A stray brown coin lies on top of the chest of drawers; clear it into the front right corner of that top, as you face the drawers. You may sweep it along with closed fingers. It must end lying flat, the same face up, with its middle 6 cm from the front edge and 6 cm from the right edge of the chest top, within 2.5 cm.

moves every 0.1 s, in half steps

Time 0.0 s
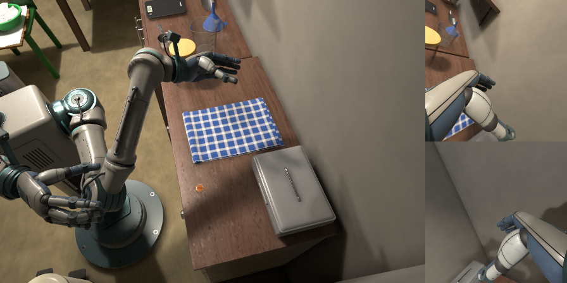C558 R441616298591531528538468413093t515490622i521603619m504605623r487605619l472601598e311603269 L512619377595519474482464408093t515510622i521397619m504395623r487394619l472398598e426660311

Lt500499500i500501500m500501500r500501500l500501500
R498498496 L500504498498498504500t500488500i500511503m500512500r500512500l500508504
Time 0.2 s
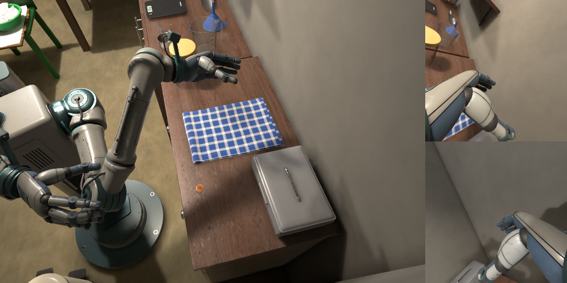C558 R441616298591531528538468413093t515490622i521603619m504605623r487605619l472601598e311603269 L512619377595520474482464408093t515509622i521398619m504396623r487396620l472399599e426660311

R495496489 L502510498497498512500
R488494481 L502516496494496519500t500489500m500511500r500511500
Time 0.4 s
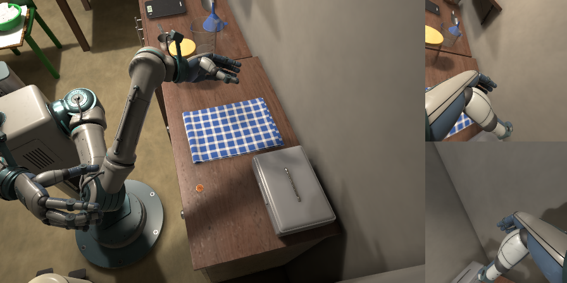C558 R441615297591531528538468413093t515490622i521603619m504605623r487605619l472601598e311604269 L512621377594524475485461409079t515499622i521406622m504406623r488405620l472405602e426658311

R485492474 L503524494489492527500t500488500i500510502m500512500r500510500l500505502
R483490470 L503528492489490531500t500489500i500518501m500512500r500511500l500505502e504468502
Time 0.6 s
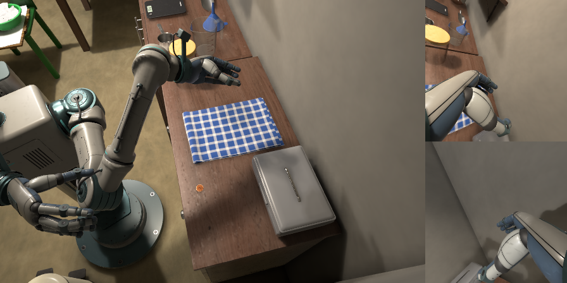C558 R439614294591531528538468413093t515490622i521603619m504605623r487605619l472601598e308605268 L512624376591533477493456410066t515493622i521412623m504413623r488411620l472408603e425655311

R483490468 L503528492489490531500t500491500m500512500r500510500l500505502e508466505
R485492470 L505530494488492533500t500494500m500512500r500510500l501505502e510466505
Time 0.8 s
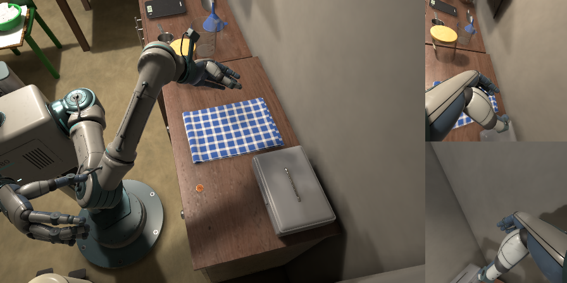C558 R437613290591531528538468413093t515490622i521603619m504605623r487605619l472601598e305606267 L513627375588543478502452412051t515488622i521423623m504420623r488418620l472411604e426651311

R483492470 L503530494488492533500t500495500i500509500m500512500r500511500l501506502
R483490470 L502530496488490533500t500495500i500512500m500513500r500512500l500508502
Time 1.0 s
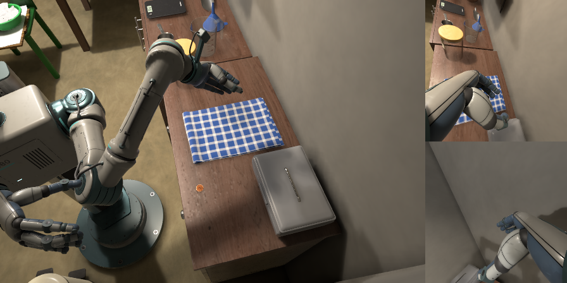C558 R435612287591531528538468413093t515490622i521603619m504605623r487605619l472601598e302607266 L513631375582553479511449415042t515484622i521428623m504428623r488425620l473415606e427647312

R483488468 L503530494488490533500t500494500i500513500m500513500r500513500l500510502
R483490468 L505532494489492531500t500492500m500512500r500514500l500510502e517466514
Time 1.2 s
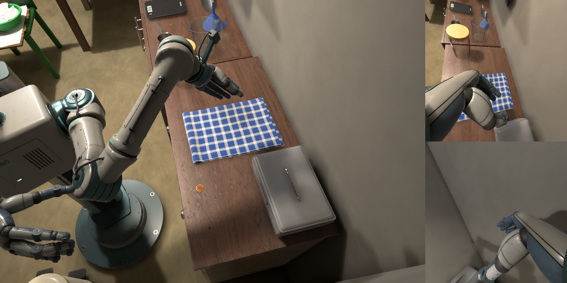C558 R433611283591531528538468413093t515490622i521603619m504605623r487605619l472601598e299608266 L513635374576562480520447418030t515481622i521436623m504436623r488433620l472421607e428643313

R483490468 L505532494489492531500t500492500i500506499m500506500r500507499l500509501e518468516
R485490470 L504532496488492533500t500489500i500505499m500504500r500506499l500517501e518464518
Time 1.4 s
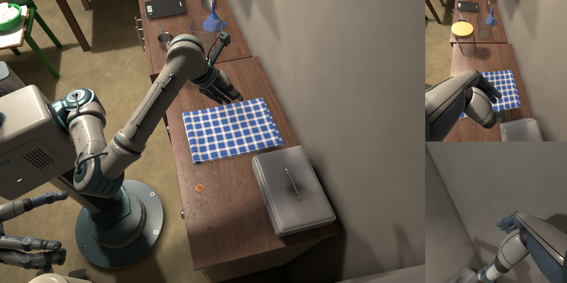C558 R432610280591531528538468413093t515490622i521603619m504605623r487605619l472601598e296610265 L513639374569569479530447421021t515476622i521440622m504440623r488439619l472427608e430640315

R485490470 L502532496488492533500t500488500l500513500e518462520
R485492474 L502528496489492527500t500493500i500501500r500503500l500510500e516468518
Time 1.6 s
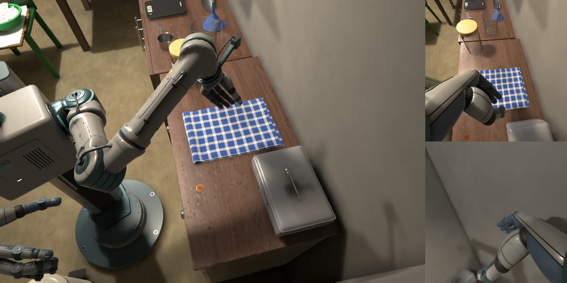C558 R430609277591531528538468413093t515490622i521603619m504605623r487605619l472601598e294611265 L513643373561576478539448424011t515468623i521442622m504442623r487441619l472438608e432635317

R488494481 L502522496492494519500t501488495i499507498m500504498e511478513
R493496487 L500514498495496513500t500495500i500501500m500501500e509484511
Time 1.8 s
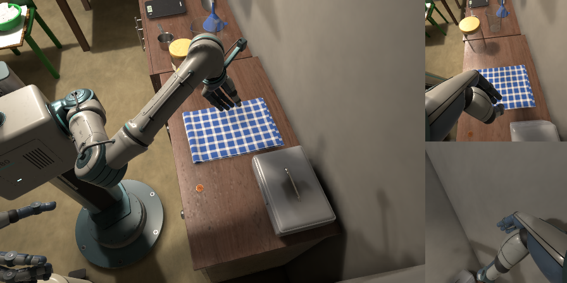C558 R429609275591531528538468413093t515490622i521603619m504605623r487605619l472601598e292612265 L513645373556580477544448426003t516463620i521445621m504444622r488442619l472440608e433633319

L500506498t501490497i500505499m500503499
Lt502483493i500509497m500505498
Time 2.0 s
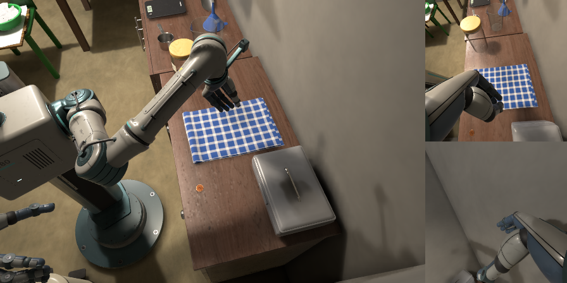C558 R429608275591531528538468413093t515490622i521603619m504605623r487605619l472601598e292612265 L513645373555580477545449427000t516459620i521446621m504445622r488442619l472440608e434632319

R500500500 Lt499502501i500497501m500498500
hold
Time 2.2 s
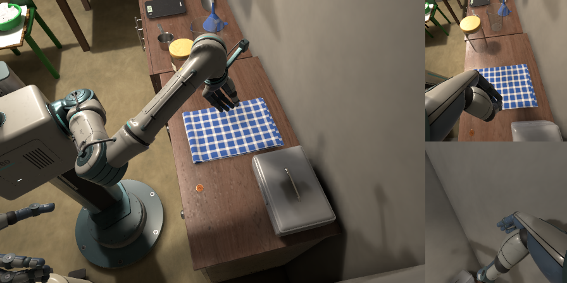C558 R429608275591531528538468413093t515490622i521603619m504605623r487605619l472601598e292612265 L513645373555580477545449427000t515458620i521445621m504445622r488442619l472440608e434632319

L500500502
L499506508498498500500
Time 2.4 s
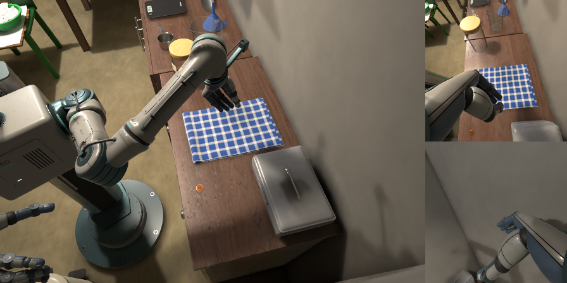C558 R429608274591531528538468413093t515490622i521603619m504605623r487605619l472601598e292612265 L513645373555580477545448427005t515462622i521442622m504442623r488442619l472440608e434632319

L496514518492494501500e497480506
L493524527488492501500e491462511
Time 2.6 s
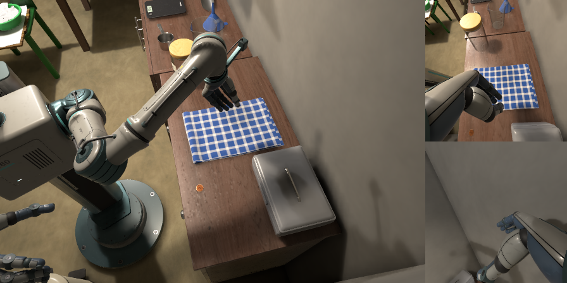C558 R429609274591531528538468413093t515490622i521603619m504605623r487605619l472601598e292612265 L513647375556579475547446430005t515462622i521442622m504442623r488442619l472440608e434630320

L490536533486490502500e488452517
L486548533485488504500e486444521
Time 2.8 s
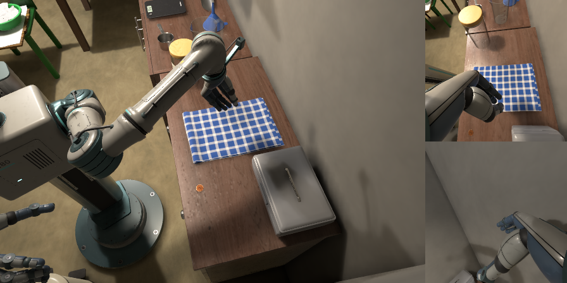C558 R429608274591531528538468413093t515490622i521603619m504605623r487605619l472601598e292612265 L511652379556579473550442435005t515462622i521442622m504442623r488442619l472440608e432625322

L481562528485488506500e481434528
L474572517485494508500e474430533
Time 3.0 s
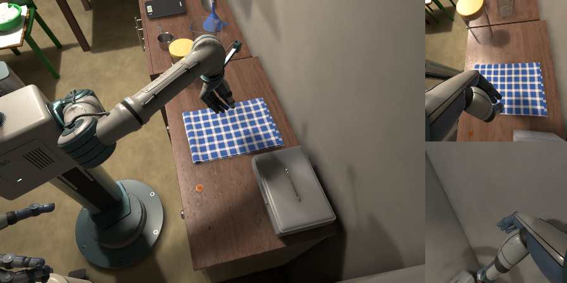C558 R429609275591531528538468413093t515490622i521603619m504605623r487605619l472601598e292612265 L509659382555578471554440441005t515462622i521442622m504442623r488442619l472440608e430618324

L470576503487500511500e469428541
L467576488491506511500e465426546
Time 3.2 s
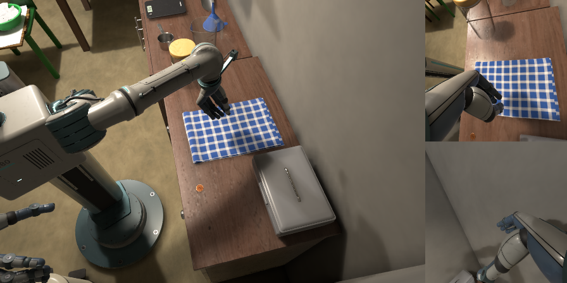C558 R429608275591531528538468413093t515490622i521603619m504605623r487605619l472601598e292612265 L506668382551579466556439443005t515462622i521442622m504442623r488442619l472440608e427610329

L465572470493514509500e460430550
L465564454495522506500e456434554
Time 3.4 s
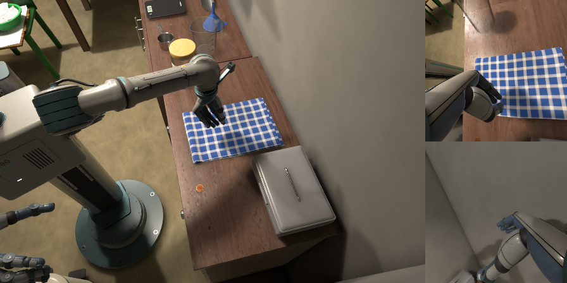C558 R429608275591531528538468413093t515490622i521603619m504605623r487605619l472601598e292612265 L502676378546579461554440441005t515462622i521442622m504442623r488442619l472440608e423602334

L466552442500528502500e454442557
L469536436500534498500e454450557
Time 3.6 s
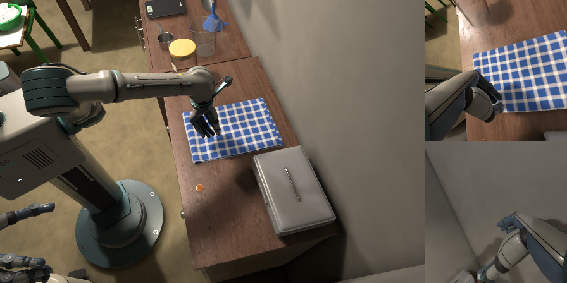C558 R429609275591531528538468413093t515490622i521603619m504605623r487605619l472601598e292612265 L499680373543580457549440437005t515462622i521442622m504442623r488442619l472440608e418596341

L473524433501536494500e454458555
L477512437501534490500e458466550
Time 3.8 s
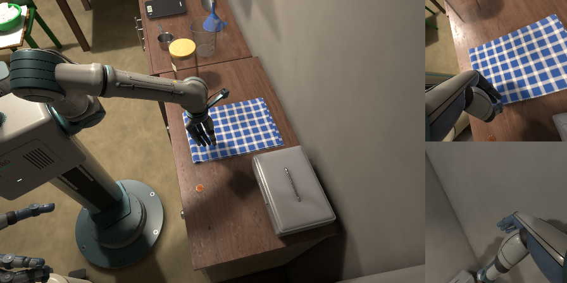C558 R429609275591531528538468413093t515490622i521603619m504605623r487605619l472601598e292612265 L495683364537579451536439429005t515462622i521442622m504442623r488442619l472440608e413591347

L480504442501532488500e463472544
L485500450499528488500e470480539
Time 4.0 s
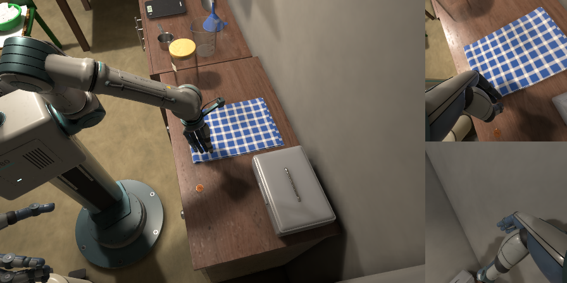C558 R429608275591531528538468413093t515490622i521603619m504605623r487605619l472601598e292612265 L493683357535577447524438426005t515462622i521442622m504442623r488442619l472440608e408588351

L490498463499522490500e477488530
L494496477501514494500e486492519
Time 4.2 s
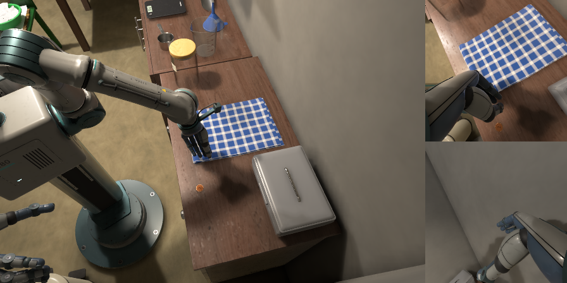C558 R429609274591531528538468413093t515490622i521603619m504605623r487605619l472601598e292612265 L492683354534576444516437424005t515462622i521442622m504442623r488442619l472440608e406586355

L497498490500506498500
hold
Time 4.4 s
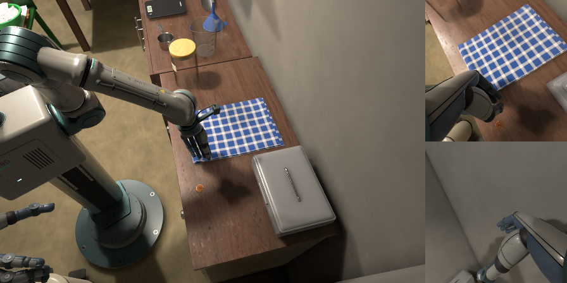C558 R429608275591531528538468413093t515490622i521603619m504605623r487605619l472601598e292612265 L492683353534576444515437424005t515462622i521442622m504442623r488442619l472440608e405586356

hold
L500500500
hold
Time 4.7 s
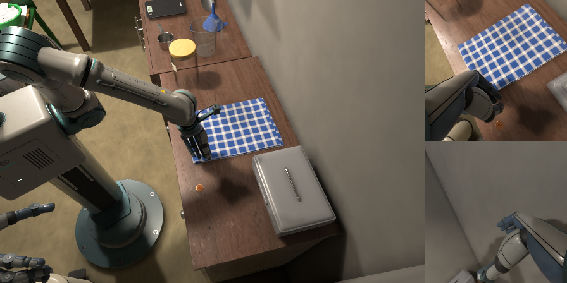C558 R429609275591531528538468413093t515490622i521603619m504605623r487605619l472601598e292612265 L492683353533576444515437424005t515462622i521442622m504442623r488442619l472440608e405586356

L495504489
L491508475
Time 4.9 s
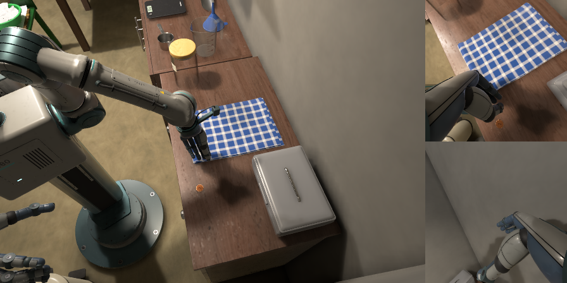C558 R429608275591531528538468413093t515490622i521603619m504605623r487605619l472601598e292612265 L491684351533576444515437424005t515462622i521442622m504442623r488442619l472440608e405586355

L486518460
L483528450
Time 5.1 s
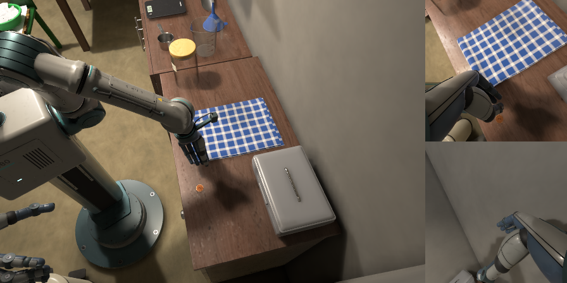C558 R429608275591531528538468413093t515490622i521603619m504605623r487605619l472601598e292612265 L490686346534576444515437424005t515462622i521442622m504442623r488442619l472440608e404587353

L485540452
L486550462
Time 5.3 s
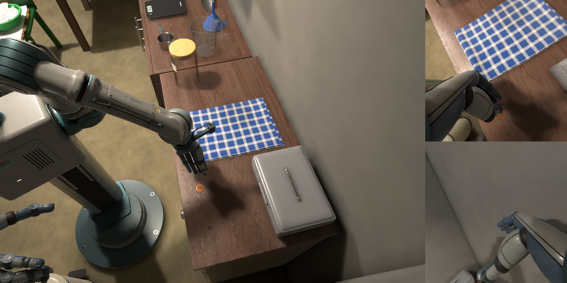C558 R429609274591531528538468413093t515490622i521603619m504605623r487605619l472601598e292612265 L488691341534576444515437424005t515462622i521442622m504442623r488442619l472440608e404588350

L491548475
L495538487
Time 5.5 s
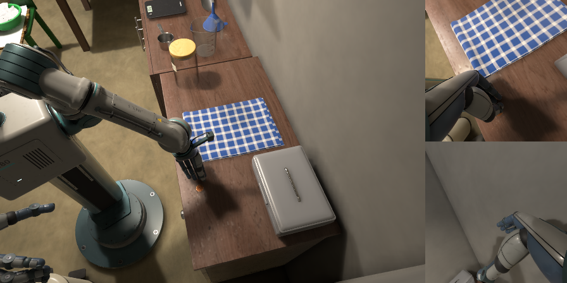C558 R429609274591531528538468413093t515490622i521603619m504605623r487605619l472601598e292612265 L487696339533576444515437424005t515462622i521442622m504442623r488442619l472440608e407589348

L498526496
L498516500
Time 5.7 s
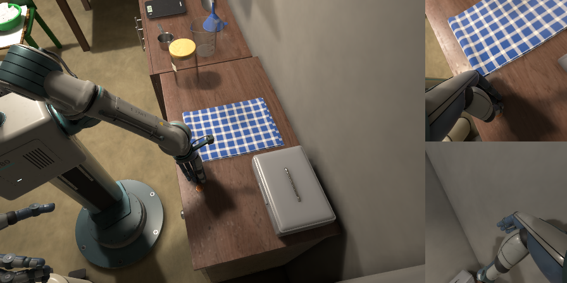C558 R429608275591531528538468413093t515490622i521603619m504605623r487605619l472601598e292612265 L487698339534576444515437424005t515462622i521442622m504443622r488443619l472440608e409590348

L498508500
Lr500498501
Lm500498502r500497501
Lm500497502
L500504498r499496502
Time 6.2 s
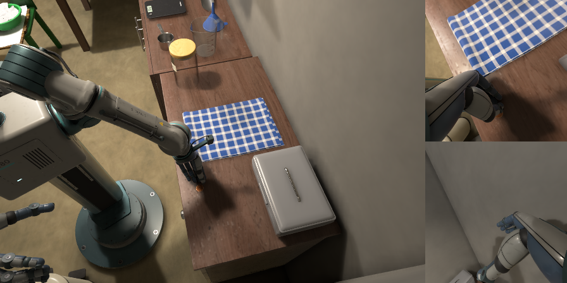C558 R428608275591531528538468413093t515490622i521603619m504605623r487605619l472601598e292612265 L487698339534575444515437424004t515462622i521443622m504445622r488444618l472440608e409590348

L501504492m499496502r499495502
L504506484m499495502
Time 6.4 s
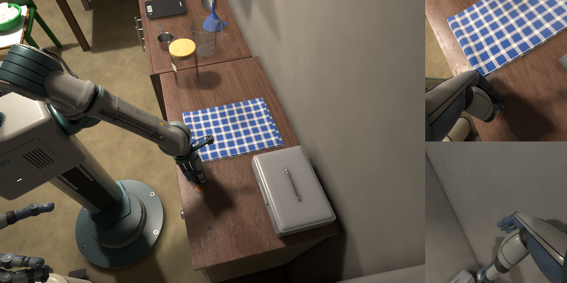C558 R428608275591531528538468413093t515490622i521603619m504605623r487605619l472601598e292612265 L487698338534575444515437424004t515462622i521442622m504445622r488444619l472440608e409590347

L505506472r499494502
L508506465m500494502
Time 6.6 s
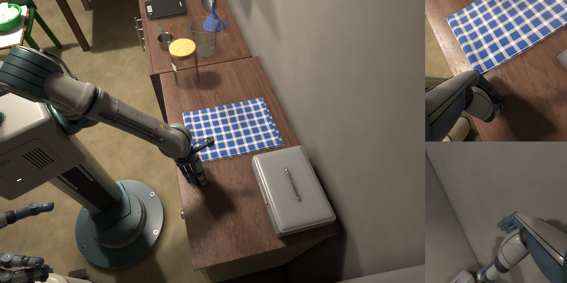C558 R428608275591531528538468413093t515490622i521603619m504605623r487605619l472601598e292612265 L487698336533576444515437424004t515462622i521442622m504445622r488444619l472440608e409590346

L511506457r499493502
L512506449
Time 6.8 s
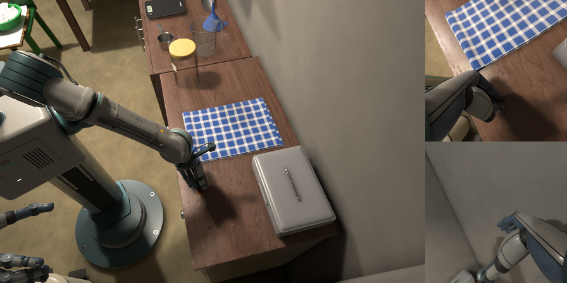C558 R428608275591531528538468413093t515490622i521603619m504605623r487605619l472601598e292612265 L488698332533576444515437424004t515462622i521442622m504444622r488444619l472440608e409592344

L510506445m500494503r499493502
L510508443m500494503r499493502
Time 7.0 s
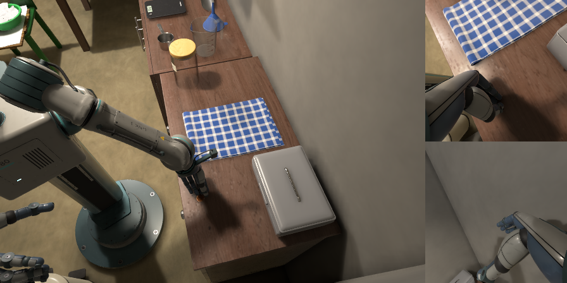C558 R428608275591531528538468413093t515490622i521603619m504605623r487605619l472601598e292612265 L489698326533576444515437424005t515462622i521442622m504444622r487443619l472440608e409593341

L512508443r499492502
L512508443m499493502
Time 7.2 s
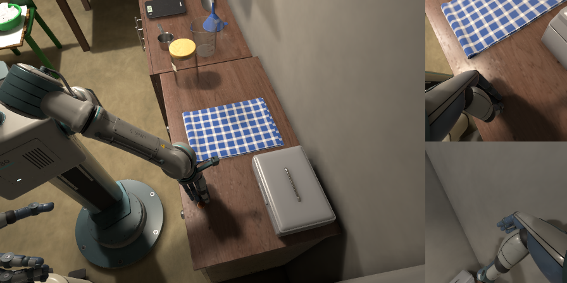C558 R428608275591531528538468413093t515490622i521603619m504605623r487605619l472601598e292612265 L491698320533576444515437424005t515462622i521442622m504444623r487443619l472440608e410595339

L512508443r499492503
L512508443
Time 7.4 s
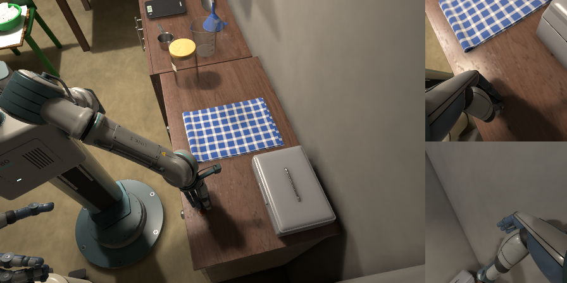C558 R428608275591531528538468413093t515490622i521603619m504605623r487605619l472601598e292612265 L491698316533576444515437424005t515462622i521442622m504443623r487443619l472440608e410597336

L512510443
L510510443m500494503e517514488
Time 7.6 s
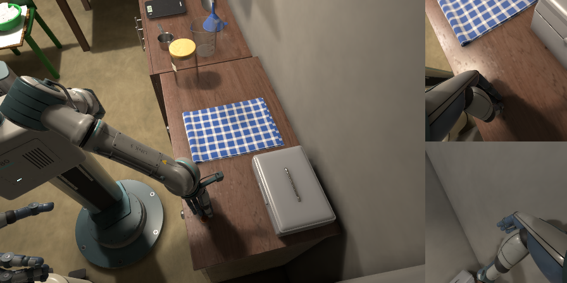C558 R428608275591531528538468413093t515490622i521603619m504605623r487605619l472601598e292612265 L493698309533576444515437424005t515462622i521442622m504442622r487443619l472440608e411598334

L512510443r500492502e519512492
L512510443e514518483
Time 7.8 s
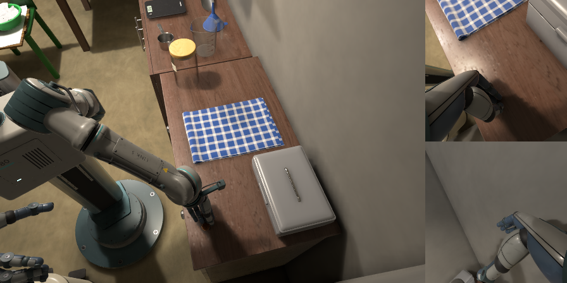C558 R428608275591531528538468413093t515490622i521603619m504605623r487605619l472601598e292612265 L494698303533576443515437424005t515462622i521442622m504443623r488442619l472440608e413599334

L512510449e508522479
L509510455e506520481
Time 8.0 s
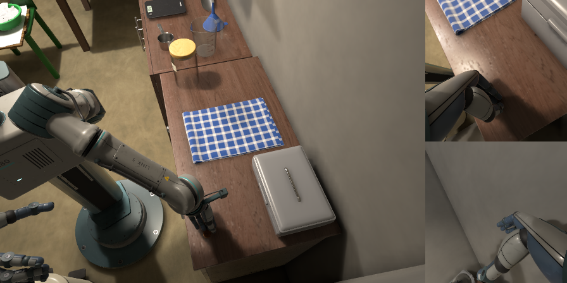C558 R428608275591531528538468413093t515490622i521603619m504605623r487605619l472601598e292612265 L495698298533576444515437424005t515462622i521442622m504443623r488442619l472440608e414601332

L508510467e506516485
L507510477r499492503e503510488
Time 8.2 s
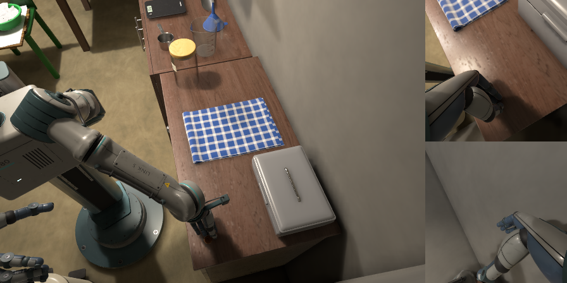C558 R428608275591531528538468413093t515490622i521603619m504605623r487605619l472601598e292612265 L496698295533576444515437424005t515462622i521442622m504443623r488442619l472440608e414603330

L504510484e501508492
Lr498492502e501506494
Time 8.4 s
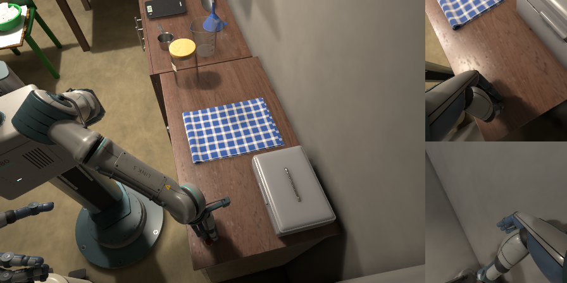C558 R428608275591531528538468413093t515490622i521603619m504605623r487605619l472601598e292612265 L496698294533576443515437424005t515462622i521442622m504442623r488442620l472440608e415603330

hold
hold
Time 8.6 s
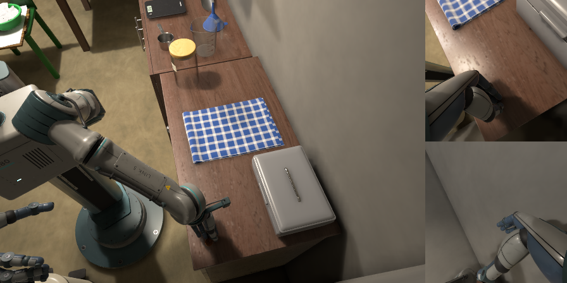C558 R428608275591531528538468413093t515490622i521603619m504605623r487605619l472601598e292612265 L496698293533575443515437424005t515462622i521442622m504442623r487442619l472440608e415603330

L500502498m499494502
L500492502
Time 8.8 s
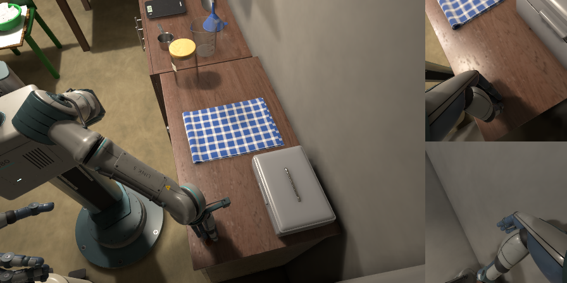C558 R428608275591531528538468413093t515490622i521603619m504605623r487605619l472601598e292612265 L496697293533575443515436424006t515462622i521442622m504441624r487440620l472440608e415603330

L499474512m500495501r499494502
L496452522t500506500i500494501m500491500r500490501l501496500
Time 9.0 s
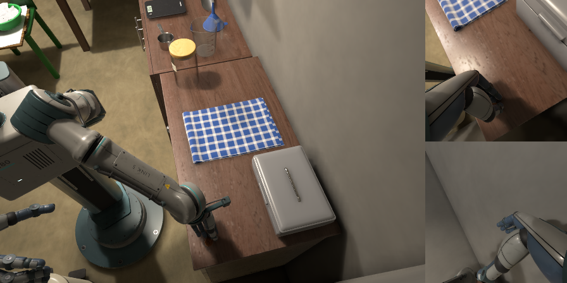C558 R429609274591531528538468413093t515490622i521603619m504605623r487605619l472601598e292612265 L496695294533576444515437424008t515463622i521442622m503437625r486435621l472440608e414602331

L494430534t500518500i500483501m501486498r501490499l499484500
L495418546t500528500i500475501m500479498r501480498l500476498
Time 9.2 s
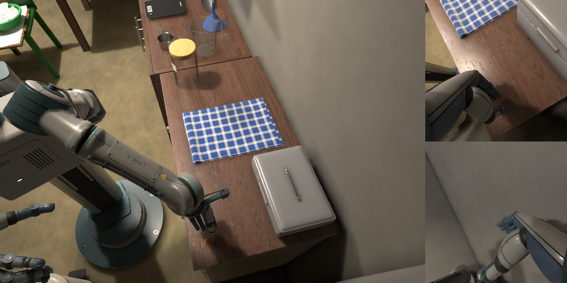C558 R429608274591531528538468413093t515490622i521603619m504605623r487605619l472601598e292612265 L495688298534575443515437424021t515469622i521435623m504430624r487429621l472435608e411598335

L494420556t501533501i500471499m500475500r501476499l499468493
L493430562t500530500i500471496m500472500r500471499l499476493
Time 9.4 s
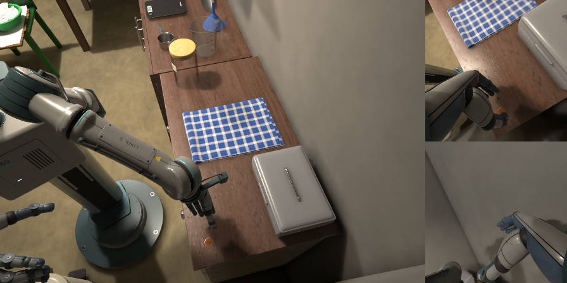C558 R429608274591531528538468413093t515490622i521603619m504605623r487605619l472601598e292612265 L495679304534575443515436424058t515489623i521417624m504415624r487415620l472416606e407594339

L493444562t500521499i500479495m500480499l501486494
L494458558i500489497r500489499l500492496
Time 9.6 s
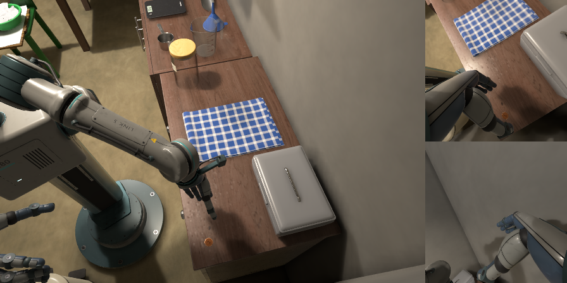C558 R429608275591531528538468413093t515490622i521603619m504605623r487605619l472601598e292612265 L494672311534575443515437424091t515506623i521400620m504399624r487398620l471403601e404591344

L495472544
L497484528
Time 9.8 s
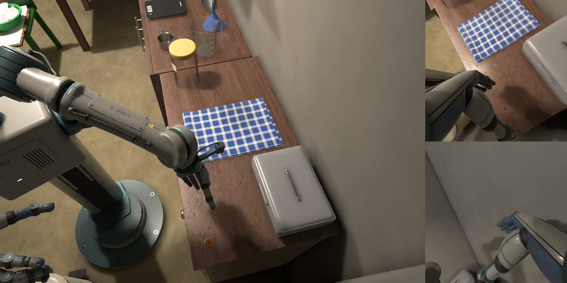C558 R429608275591531528538468413093t515490622i521603619m504605623r487605619l472601598e292612265 L493669316533575443515436424093t515510622i521397619m504395623r487395620l472399599e402589347

L500492514
hold
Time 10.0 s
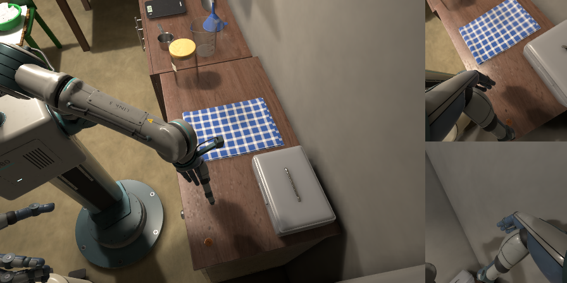C558 R429608275591531528538468413093t515490622i521603619m504605623r487605619l472601598e292612265 L493668318533575444515437424093t515510622i521397619m504395623r487394620l472399599e401589348

L500500500
hold
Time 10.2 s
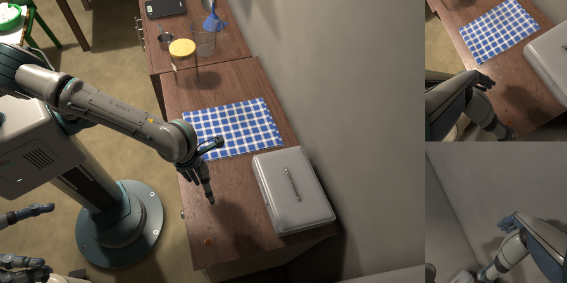C558 R429608274591531528538468413093t515490622i521603619m504605623r487605619l472601598e292612265 L493668318533576444515437424093t515510622i521397619m504395623r487394620l471399599e401589348

hold
hold
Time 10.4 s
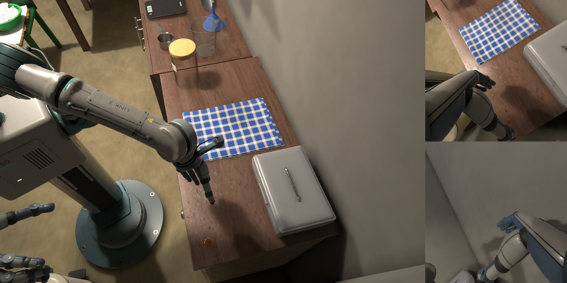C558 R429608275591531528538468413093t515490622i521603619m504605623r487605619l472601598e292612265 L493668318533576444515437424093t515510622i521397619m504395623r487394620l471399599e401589348

hold
hold
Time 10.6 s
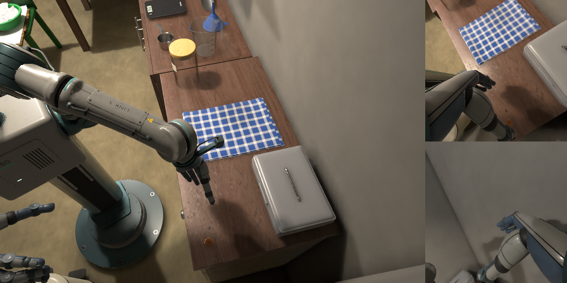C558 R429608275591531528538468413093t515490622i521603619m504605623r487605619l472601598e292612265 L493668318533576444515437424093t515510622i521397619m504395623r487394620l471399599e401589348

hold
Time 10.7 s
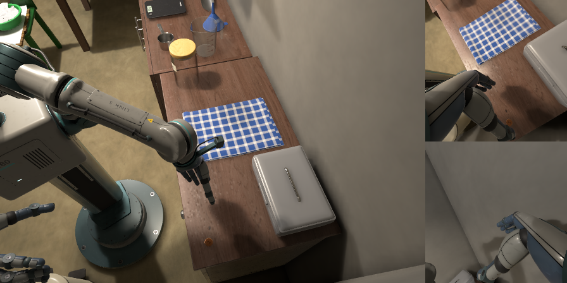C558 R429608275591531528538468413093t515490622i521603619m504605623r487605619l472601598e292612265 L493668318533576444515437424093t515510622i521397619m504395623r487394620l471399599e401589348

hold
hold
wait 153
done
